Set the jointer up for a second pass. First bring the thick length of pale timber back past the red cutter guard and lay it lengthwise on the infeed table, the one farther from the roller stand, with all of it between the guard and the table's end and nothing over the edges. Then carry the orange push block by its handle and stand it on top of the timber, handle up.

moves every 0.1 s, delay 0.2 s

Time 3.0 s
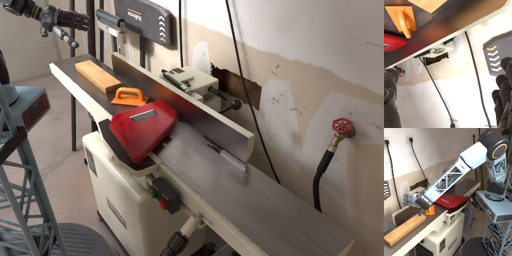C534 R371623621586550509502478597152t500408676i530590678m500590678r470590678e294510530

hold
R499505499501499502500t500503500i500497500m500497500r500497500
R498513497503497504500t500507500i500493500m500493500r500493500
R498518496508495511500t500510500i500490500m500490500r500490500
R499521496515493520500t500510499i500490499m500490499r500490499
R501521496519494527500t500509499i500490499m500490499r500490499e531469479
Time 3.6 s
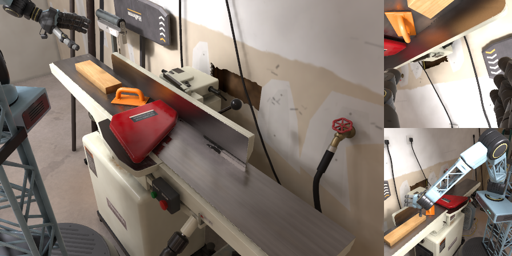C534 R371626620584553513500475597148t500413677i530585679m500585679r470585679e294510530

R503523497519497530500t500508500i500490500m500490500r500490500e541470484
R503524499518499531500t500507500i500495500m500495500r500495500e546474491
R505523500516501531500t500507500i500494500m500494500r500494500e542482498
R507521500514502530500t500507500i500495500m500495500r500495500e535489504
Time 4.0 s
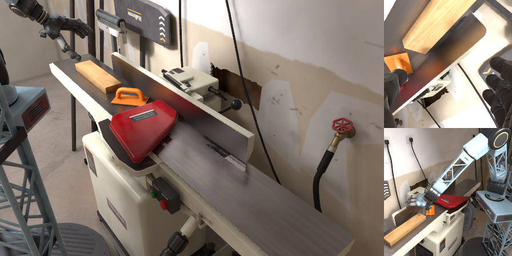C534 R371637620555575536511450586123t500425676i530571678m500571678r470571678e309498523

R508520502512504529500t500500501i500497500m500497500r500497500e527498511
R509520503510505528500t500496499e527502516
R510518504508505527500t500499499i500499500m500499500r500499500e528505520
R512517504507505525500t500504499
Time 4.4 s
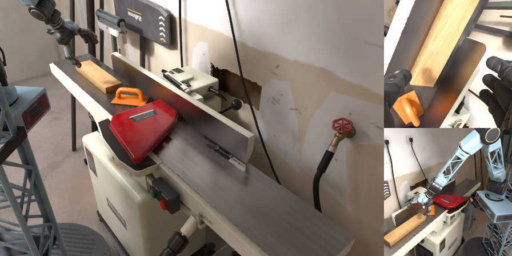C534 R372646620524584548537446576117t500427677i530567678m500567678r470567678e320496527

R513517505506505526500t500510501i500494501m500494501r500494501e533511526
R515517507506506528500t500502500i500499500m500499500r500499500e530519532
R518518508505506530500t500502500i500499500m500499500r500499500e524529540
R518518508503506529500i500502500m500502500r500502500e521536544
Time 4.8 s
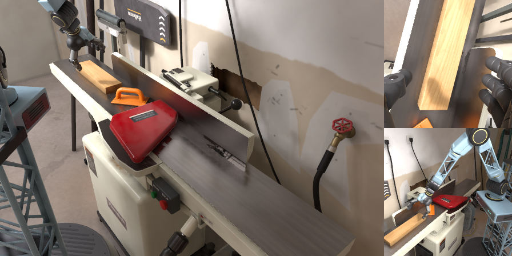C534 R376652622501584554557456569109t500432676i530565678m500565678r470565678e329499534

R518517509502504527500e530536542
R518515509501503525500i500501500m500501500r500501500e541532535
R519513508500502517500e537526525
R516511508500500509500t500499500e524519517
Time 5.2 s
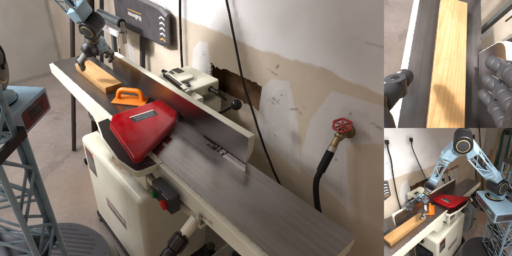C534 R382659626473578557575480563110t500432676i530566678m500566678r470566678e338512550

R509507506
hold
hold
hold
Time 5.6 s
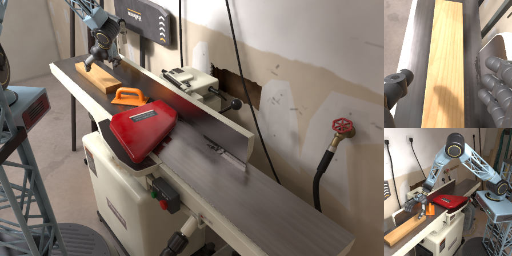C534 R388663628464574557578490562111t500432676i530566678m500566678r470566678e349520558

R497505505
R494511510
R488520517
R485526522
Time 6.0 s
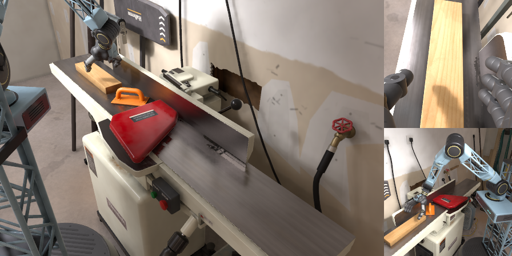C534 R386665630464574557577490562111t500432676i530566678m500566678r470566678e349522559

R483529524
R483528523e489525516
R484524519
R486520516
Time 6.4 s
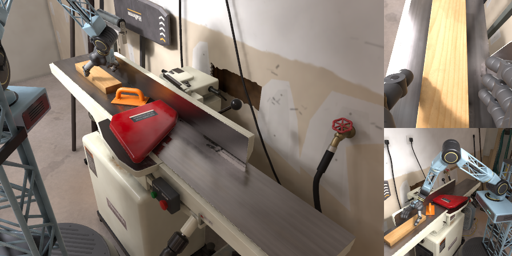C534 R380675638464574556577490563111t500432676i530566678m500566678r470566678e347529564

R491513512
R495509507
hold
hold
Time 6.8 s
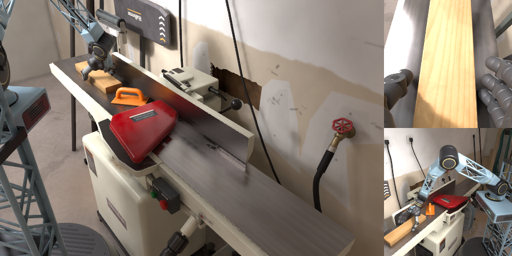C534 R375683645464574557577490562111t500432676i530566678m500566678r470566678e344537569

hold
R500500500t500502500i500499500m500499500r500499500
Rt500505500i500496500m500496500r500496500
Rt500509500i500492500m500492500r500492500
Rt500511500i500490500m500490500r500490500
Ri500489500m500489500r500489500
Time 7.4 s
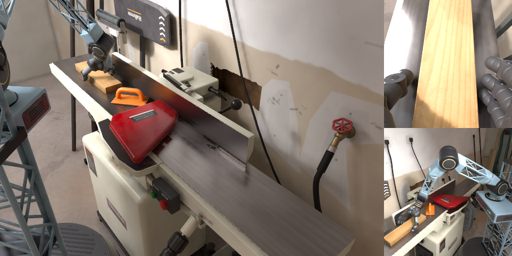C534 R375683645464574557578490562106t500434676i530564678m500564678r470564678e344537569

Rt500506500i500489500m500489500r500489500
Rt500505500i500495500m500495500r500495500
Rt500496500i500495500m500501500r500495500
Rt500500499i500499500m500498500r500498500
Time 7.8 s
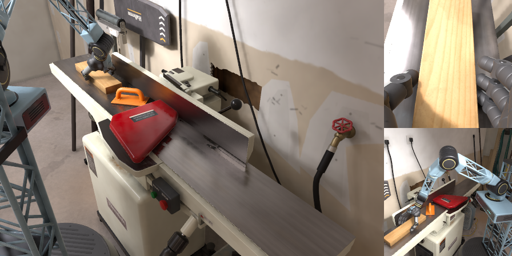C534 R375683645464574557578490562087t500443676i530552678m500554678r470553678e344537569

Rt500511499i500493499m500491499r500493499
Rt500523498i500489499m500486499r500487499
Rt500524498i500488499m500486499r500486499
Rt500528496i500487498m500480498r500481498
R500497500t500525497
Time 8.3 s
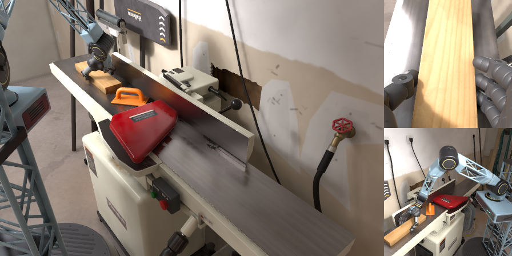C534 R375683645464574557577489562084t500445676i530544678m500552678r470550678e344537569

R500492500t500522497i500496499m500481498r500482498
R500484500t500519498i500501501m500483499r500484499
R501477500t500516498i500504501m500485499r500486499
R501475500t500515499i500504501
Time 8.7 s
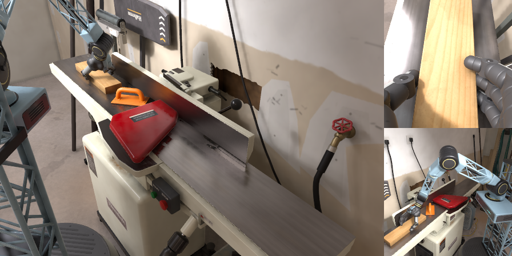C534 R375682645464574557577490562083t500446676i530532676m500552678r470550678e344537569

R501480499t500513499i500504501r500487499
R500488499m500486499
R500495499t500514499i500501500e496499500
Rt500516499e496501501
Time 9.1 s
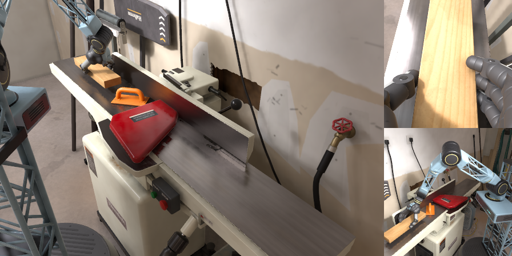C534 R375673645464574557578490562084t500445676i530537677m500552678r470550678e344530565

hold
R500497499t500517499i500499500m500486499r500487499
R502488497
R505476493
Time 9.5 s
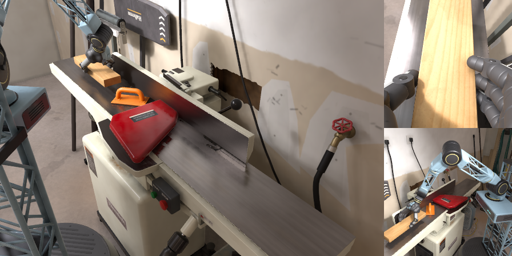C534 R375673645464574557578490562084t500445676i530537677m500552678r470550678e342530565

R512459487501501500500
R519448481500502500500
R527445473500506500500e504458465
R532449465500511500500
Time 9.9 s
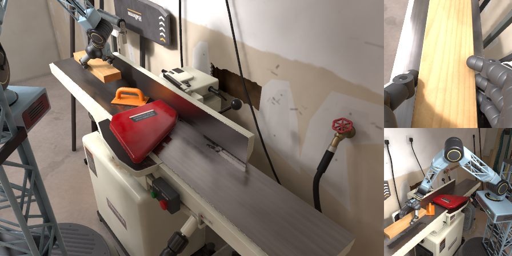C534 R377664643464574557578489562084t500444676i530536677m500552678r470549678e343523560

R536458458500517500500
R539467455500522500500
R539476454499527500500
R537483455499530500500e494475466
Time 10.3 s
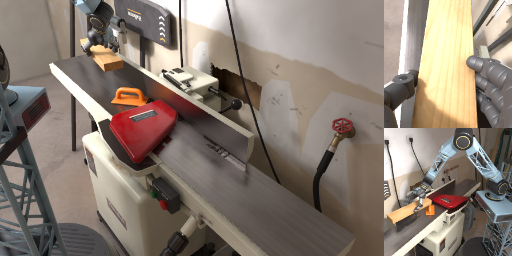C534 R390644629474574562586489549084t500444676i530536677m500552678r470549678e345506544

R537487456499531500500e490480470
R537491456499531499500e490485474
R537494456500531499500
R536497455500532499500
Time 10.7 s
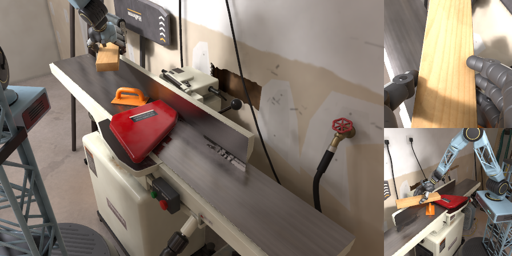C534 R409636609504574567599490506084t500444676i530536677m500552678r470549678e343493528

R536498455499532499500
R536499455499532499500e481501499
R536498455499532500500e478507505
R536499455499532499500e477510510
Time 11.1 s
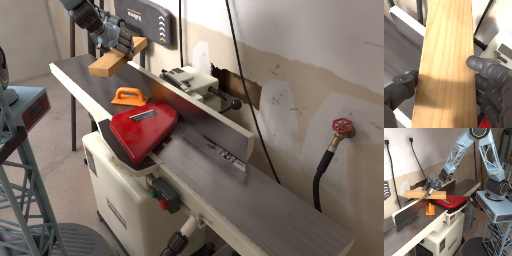C534 R424635591532574559592489463084t500444676i530536677m500552678r470549678e338491523

R535499455499532499500e480512513
R535498454499532499500e482515516
R535498455499532499500e486516519
R534498455499532499500e490517520
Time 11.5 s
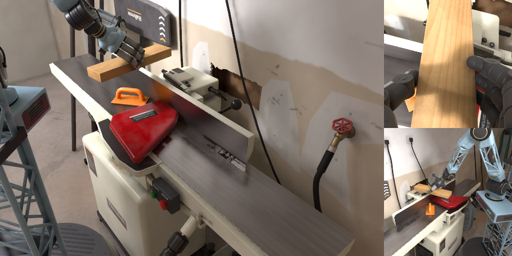C534 R440635572554574539567490427084t500444676i530536677m500552678r470549678e331494528

R534499454500532499500e497518523
R534499454499532499500e502518524
R535498454499532499500e510519526
R535498454499531499500e515520527
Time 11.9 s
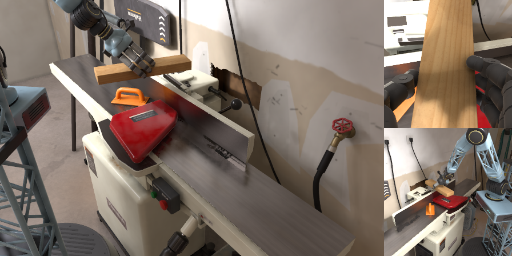C534 R454635553566574512529490405084t500444676i530536677m500552678r470549678e331500536

R534499453499531499500e520524529
R534499454499531500500e524527531
R534498454499531500500e530528531
R535498454500531500500e535531532
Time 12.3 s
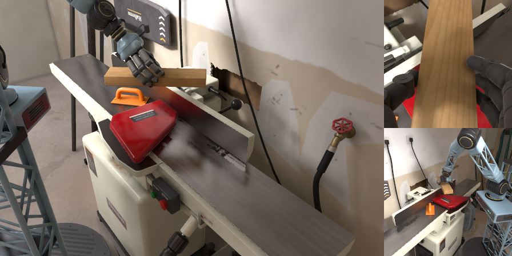C534 R467635535565574485490489401084t500444676i530536677m500552678r470549678e337506544

R536499452499530499500e541534530
R537499451499528499500e548534526
R538500447500525500500e552538524
R539502445500521500500e554545524
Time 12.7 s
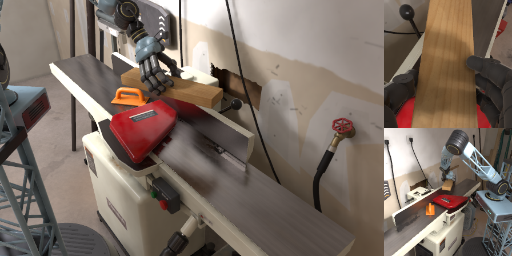C534 R484635512550574456444489418084t500444676i530536677m500552678r470549678e357521559

R538507445500514500500e554547520
R538510446500509499500e557535507
R536515445
R535521446500501499500e560511483
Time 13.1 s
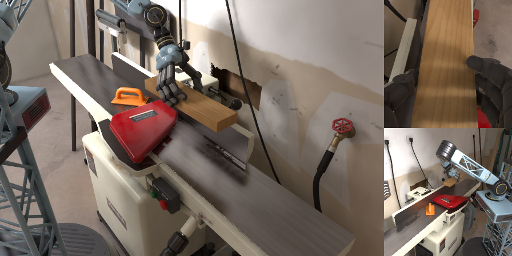C534 R498637492537575444425488435084t500444676i530536677m500551678r470549678e374535566

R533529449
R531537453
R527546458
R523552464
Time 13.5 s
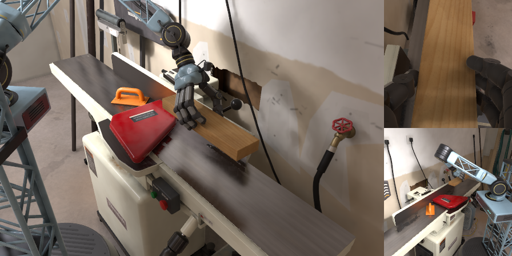C534 R513647470534574443422488438084t500444676i530536677m500552678r470549678e400543561

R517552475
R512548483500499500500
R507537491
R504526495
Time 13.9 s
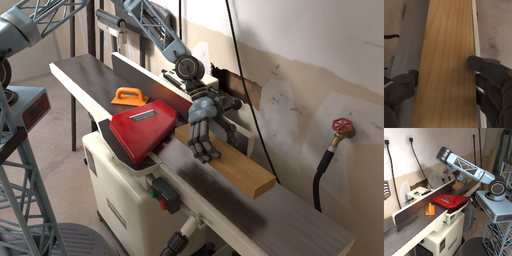C534 R523668454534574442422488438084t500444676i530536677m500552678r470549678e422553552

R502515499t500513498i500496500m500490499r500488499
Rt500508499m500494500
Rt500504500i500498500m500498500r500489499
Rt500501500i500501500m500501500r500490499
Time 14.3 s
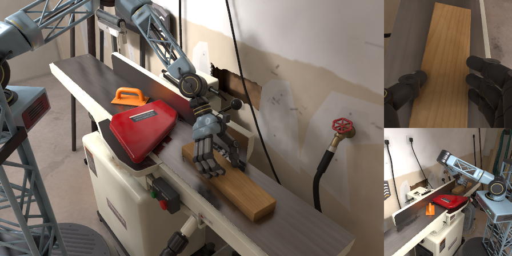C534 R526678451536574443422490438057t500455675i530535677m500536677r470546678e429558549

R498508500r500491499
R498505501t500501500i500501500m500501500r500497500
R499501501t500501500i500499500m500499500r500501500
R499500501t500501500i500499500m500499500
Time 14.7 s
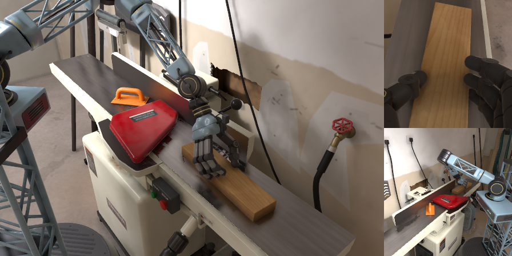C534 R526678451537574444422491438058t500455675i530534677m500536677r470545678e429557548

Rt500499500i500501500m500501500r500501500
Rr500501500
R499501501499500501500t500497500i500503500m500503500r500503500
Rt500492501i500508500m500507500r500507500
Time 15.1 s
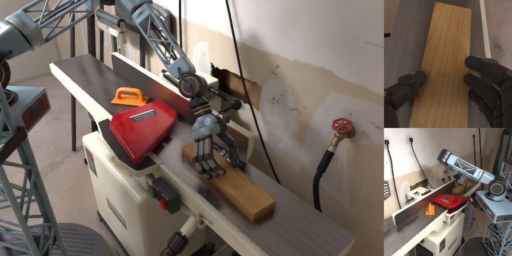C534 R526678451536574443422490438058t500455674i530534677m500536677r470547679e429558549

Rt500486501i500515500m500514500r500509499
R498497505t500481502i500518501m500516501r500510500
R496491508t500477501i500517501m500516501r500511500
R492481511t500481500i500514501m500514501r500511500
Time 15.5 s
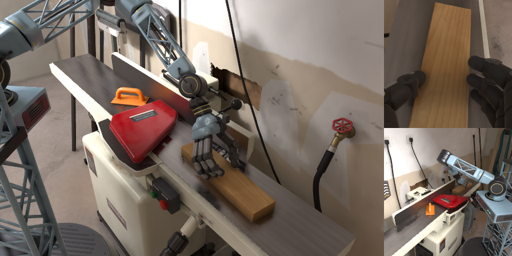C534 R526678450535574443422490438073t500449675i530545677m500545678r470554678e428558549

R489473513t500491500i500511500m500511500r500509500
R489473514t500500499e478482509
R491476513t500504500r500501500
R494485507t500504500r500499500
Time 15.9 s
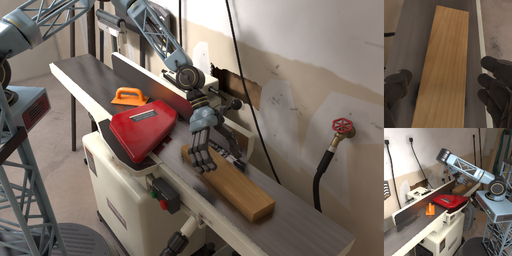C534 R522669455535574443422489438109t500429676i530562679m500562679r470566679e420552553

Rr500497500
hold
hold
R495495508i500499500m500499500r500501500
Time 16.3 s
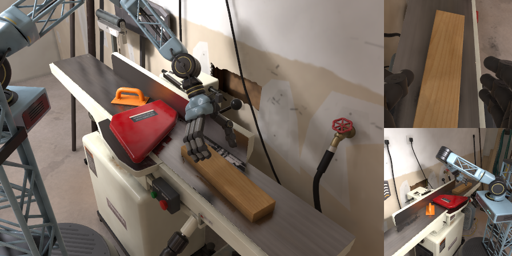C534 R520664458535574443422489438107t500433676i530564678m500564678r470566679e417550554

R489490518500499500500t500504500i500496500m500496500r500497500
R481485533499495501500t500508500i500492500m500493500r500494500
R474484543498490502500t500511500i500490500m500490500r500490500
R471486550497481504500t500510500i500489500m500489500r500489500
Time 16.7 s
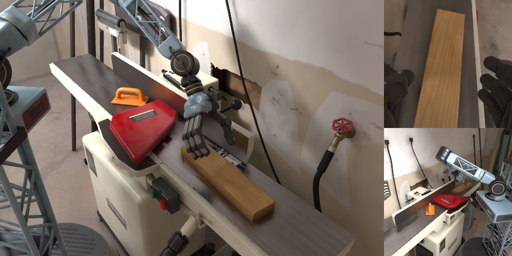C534 R518662461535574443423489438105t500434676i530563678m500563678r470565679e413549556

R471489550495473506500t500507500i500489500m500488500r500489500
R473493546493467508500t500505500i500488500m500488500r500489500
R475496544492463508500t500505500i500488500m500488500r500489500
R477497542492462507500t500507500i500488500m500488500r500489500
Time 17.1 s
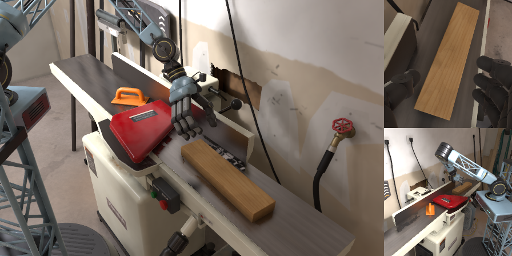C534 R507657481545574450442482421082t500445676i530550678m500550678r470553679e394537560

R478497541492461506500t500510500i500488500m500489500r500488500
R478498541491461505500t500511500i500495500m500495500r500489500
R478498540491461504500t500512500i500495500m500495500r500494500e489471477
R478499540490461503500t500512500i500498500r500496500e491477481
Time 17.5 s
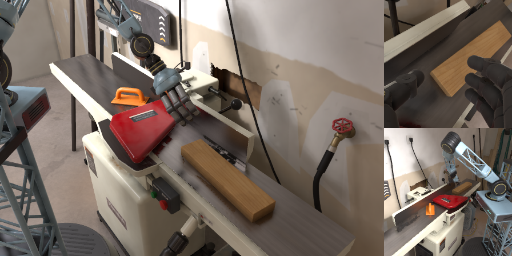C534 R498655499560574470493467406062t500451676i530536678m500536678r470540679e384519551

R478500540490461502500t500505499i500495499m500494499r500496499e493480482
R479500539490462501500t500501500i500499500m500499500r500498500e495484484
R478500539490461500500t500502500r500499500e497487486
R477500539490461499500t500505499i500499499m500499499r500498499e498490489
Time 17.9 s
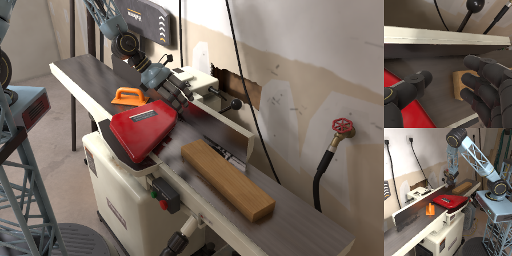C534 R488654517567574495544454423044t500463676i530532678m500531678r470532678e379509543

R477501538490461499500t500512497i500494498m500495498r500494498e499493491
R477501537491461498500t500502500i500501500m500501500r500501500e499495494
R476501536491461496500r500502501e500498497
R474501535491461495500e500499499
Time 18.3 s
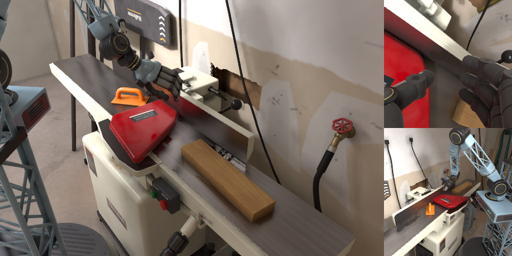C534 R477654536563574524578443472035t500470674i530528677m500528677r470528677e376505539

R473501534492461494500e500500501
R470501532493461494500e499502503
R466502529493461493500
R462502526494461492500
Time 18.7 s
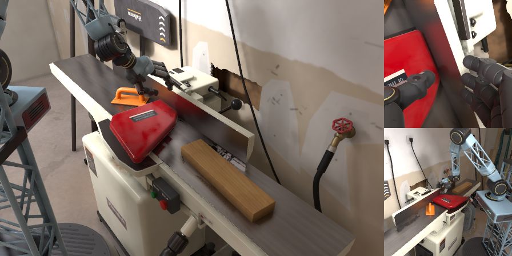C534 R464655551549574546573436524040t500467676i530531678m500531678r470531678e374505540

R459503525495462492500
R455504526496465493500e489505508
R453506528497470493500
R456507529498477495500
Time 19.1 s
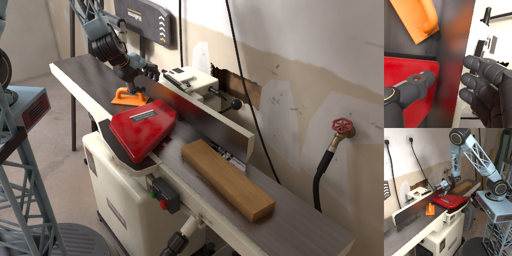C534 R447655563528574561541433562041t500467676i530531678m500531678r470531678e370506542

R464508528499485497500
R475507523500492498500
R485506517500497499500
R493503509
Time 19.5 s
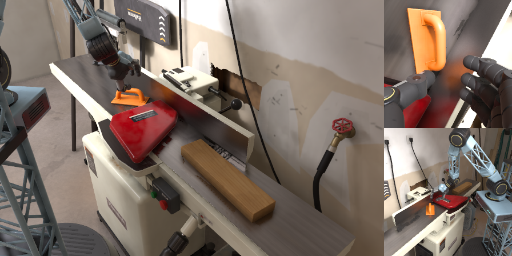C534 R431658573515574565517433572041t500467676i530531678m500531678r470531678e364507545

hold
hold
R501507501e500509509
R501515504e501517517
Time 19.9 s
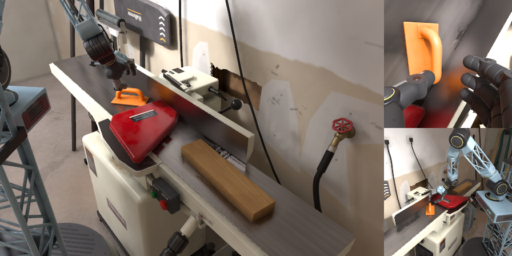C534 R426659578514574566515433573041t500467676i530531678m500531678r470531678e360508547

R502526508e504527525
R503531510e507532528
R503531510e506531526
R503525510e504526521
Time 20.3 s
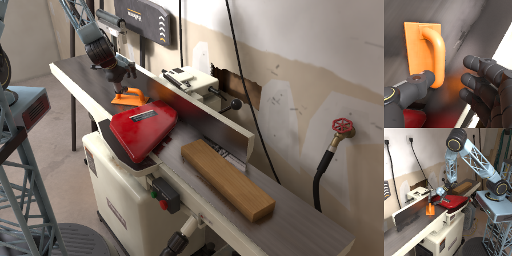C534 R427667580513574566515433573041t500467676i530531678m500531678r470531678e362518556

R502517508
R501510506
R500504503500500500500
hold
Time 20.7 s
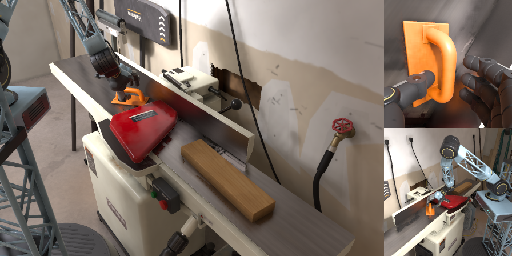C534 R428676584514574566515433573041t500467676i530531678m500531678r470531678e363527562

R500500500
hold
Rt500501500i500499500m500499500r500498500
Rt500505500i500495500m500495500r500494500
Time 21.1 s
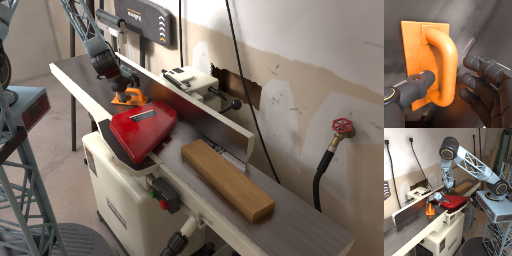C534 R428677585513574566515433573041t500467676i530531678m500531678r470531678e363527562

Rt500508500i500492500m500492500r500491500
Rt500511500i500490500m500489500r500489500
Rt500511500i500489500m500489500r500489500
Rt500511500i500489500m500489500r500494500
Rt500500499i500501500m500500499r500499499
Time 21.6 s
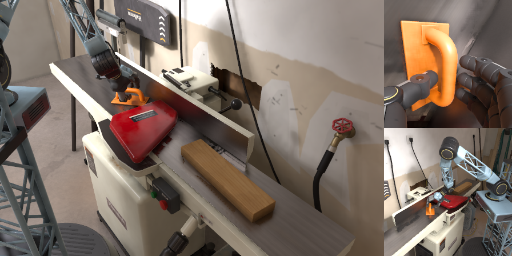C534 R428677585513574566515433573024t500475676i530523678m500522678r470522679e363527562

Rt500505497i500499498m500498498r500496497
Rt500512494i500495497m500495497r500492496
Rt500515494i500493497m500493497r500491497
Rr500492498
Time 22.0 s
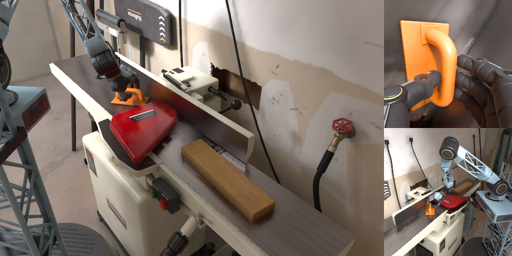C534 R428677585513574566515433573019t500478675i530521678m500520678r470520678e363527562

R499496499t500515495i500492498m500492498r500491498
R498492498
R496485497
R495479496
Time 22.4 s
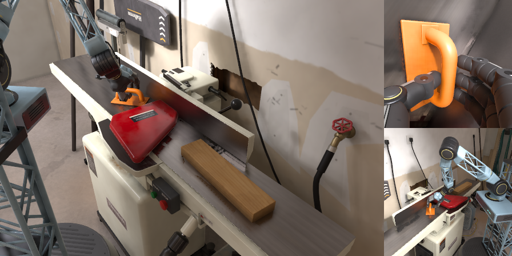C534 R428676585513574566515433573017t500479675i530520677m500520677r470519678e363525561

R496478496
R497482497
R498491499
hold
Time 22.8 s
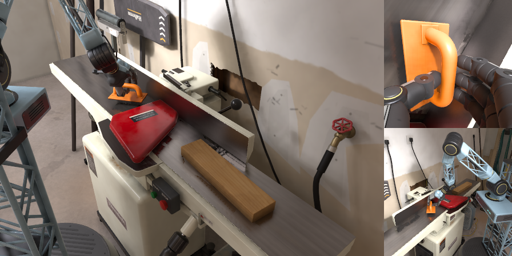C534 R426669583514574566515433573017t500479675i530520678m500519678r470519678e361517555

R500499500
Re498501501
hold
hold
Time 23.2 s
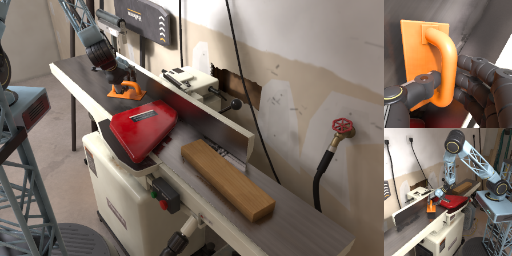C534 R426667583514574566515433573017t500479675i530520678m500519678r470519678e360516554

R504492495
R509483488499500500500
R518474476498501501500
R526471465496503501500e514470467
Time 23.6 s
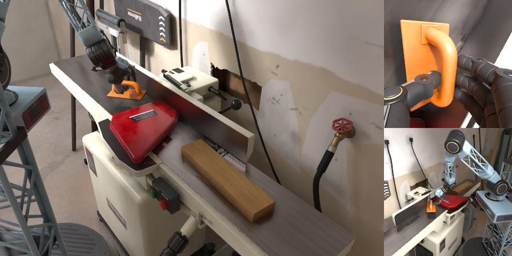C534 R427665582514574565515433573017t500479675i530520678m500519678r470519678e361513551

R534473455495506502500e516473468
R537478450495508502500
R539485448496510501500
R540489447496512501500
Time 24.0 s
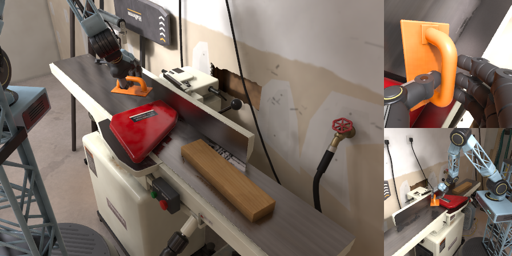C534 R438654566516578561520437575017t500479675i530520678m500519678r470519678e368502539

R540492447497512501500e524497487
R541495446499512500500
R541498446500512499500
R540498446500513499500
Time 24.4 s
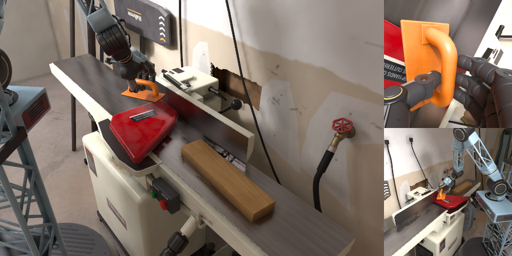C534 R453650547523581555532441574017t500479675i530520678m500519678r470519678e375500533

R540498446501513499500e535510495
R540500446501513499500
R540501446501513499500
R540500446501512498500
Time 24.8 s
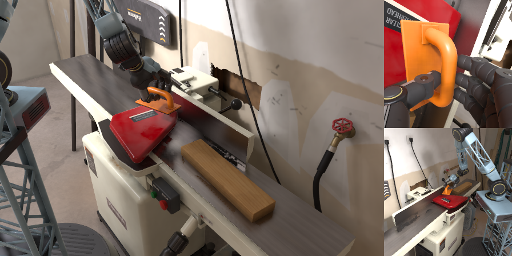C534 R472649522534580550545439566017t500479675i530520678m500519678r470519678e394504530

R539500446501512498500e538515490
R540501446501513498500e538517489
R540502447502512497500e540519487
R540504446502511497500
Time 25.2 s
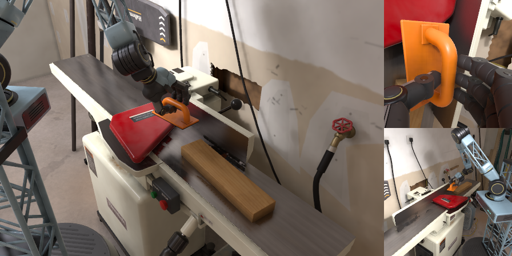C534 R487650502542578546554438557017t500479675i530520678m500519678r470519678e407508526

R540506447501509498500
R540508447501508498500
R539512447501505497500e546530476
R538517448
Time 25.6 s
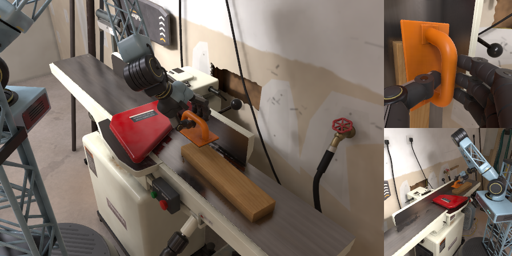C534 R507652477552576540560435546017t500479675i530520678m500519678r470519678e429519516

R533521456
R526522465
R516519477
R510515486
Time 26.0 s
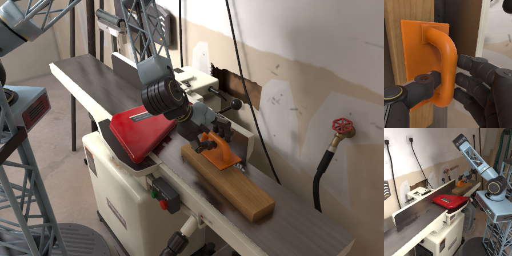C534 R521658459554574539561433543017t500479675i530520678m500519678r470519678e443529508

R504508494500501499500
R501502498
hold
hold
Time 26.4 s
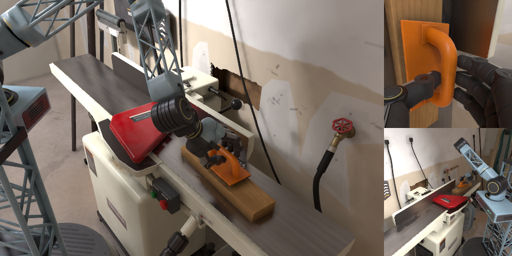C534 R526665451555574539560433543017t500479675i530520678m500519678r470519678e451537503

hold
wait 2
R499499501
hold
hold
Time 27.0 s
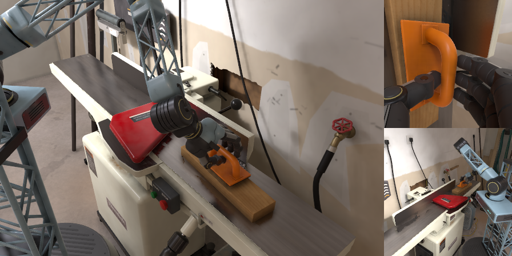C534 R526665451555574539560433543017t500479675i530520678m500519678r470519678e450537503

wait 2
R500501499
R499504498
R499506498
R499506499
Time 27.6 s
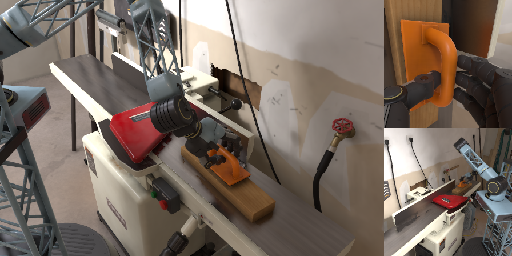C534 R526665451555574539560433543017t500479675i530520678m500519678r470519678e451537503

R500505499
R500505499
R499505499
R499506500
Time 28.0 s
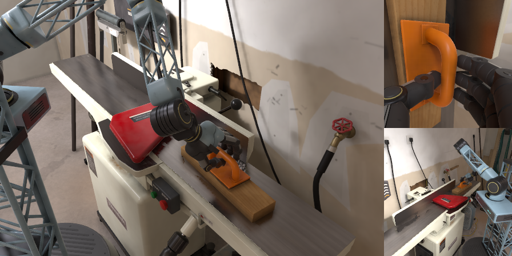C534 R526667451555574539560432543017t500479675i530520678m500519678r470519678e452538502

R500499500
Ri500491497m500491497
hold
R499500500
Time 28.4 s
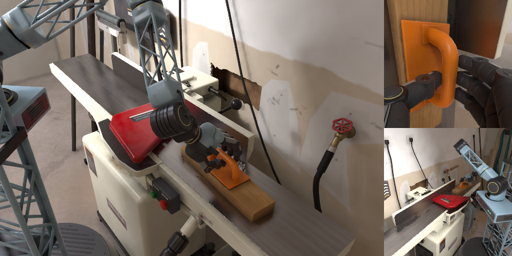C534 R526668451555574539560432543017t500480675i530521678m500520678r470519678e452539502

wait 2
Rt500507497i500495498m500495498r500495498
Rt500501500i500499500m500499500r500499500
Rt500499500i500501500m500501500r500501500
hold
Ri500501500m500501500r500501500
Rt500499500i500501500m500501500r500501500
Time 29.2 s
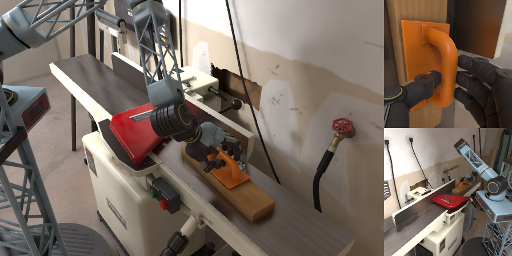C534 R526668451555574539560433543020t500478676i530522678m500521678r470521679e452539502

Rt500496500i500505500m500505500r500505500
Rt500491500i500508500m500508500r500509500
R499500500t500491500r500508499
Rt500494500i500503500m500504500
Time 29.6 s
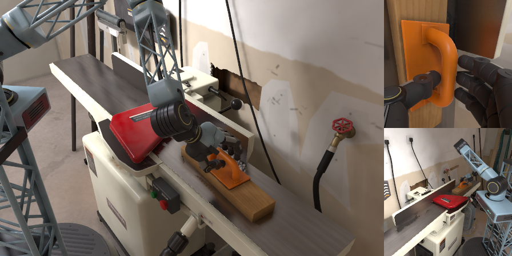C534 R526668451555574539560433543025t500476676i530524678m500524678r470523679e452539502

Ri500501500r500501500
hold
R499497499
R496492497
R491484494
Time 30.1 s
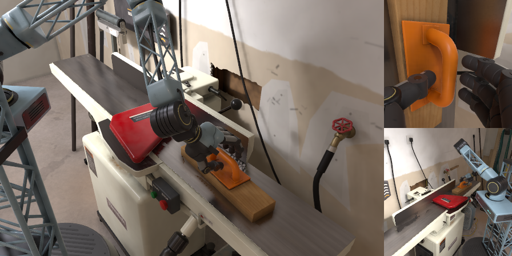C534 R526668451555574539560433543037t500469676i530529678m500529678r470529678e452539502

R485474490
R482463488
R482455488e478467495
R485453490e476467497
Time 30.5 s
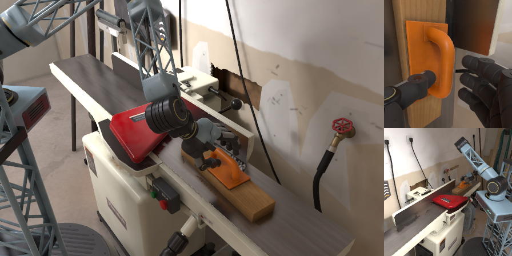C534 R521660448555574539560433543037t500468676i530529678m500529678r470529679e447530500

R489457493e477471497
R493466494e481477497
R495477496
R498487498
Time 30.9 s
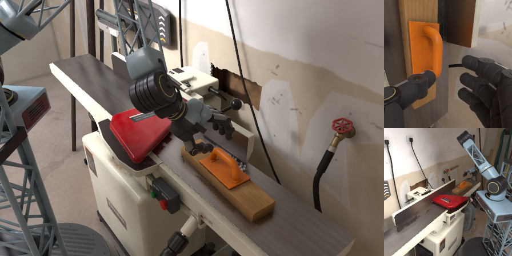C534 R515642444556574538560432543038t500468676i530529678m500529678r470529679e438518499

R499494500
hold
hold
hold
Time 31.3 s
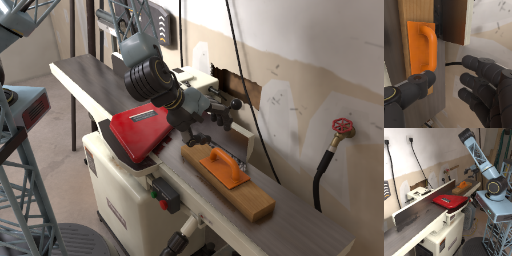C534 R514637443555574539560433543038t500468676i530529678m500529678r470529679e435515499

hold
hold
hold
hold
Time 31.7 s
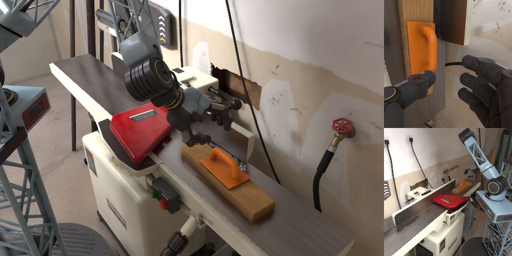C534 R514637443555574539560433543038t500468676i530529678m500529678r470529679e435515499

hold
hold
hold
hold
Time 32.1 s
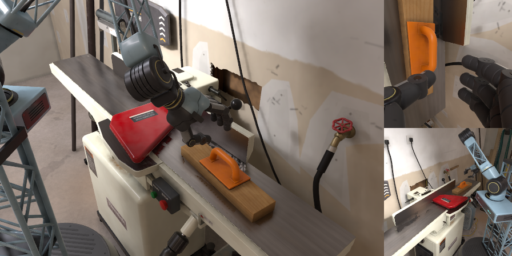C534 R514637443555574539560433543038t500468676i530529678m500529678r470529679e435515499

done
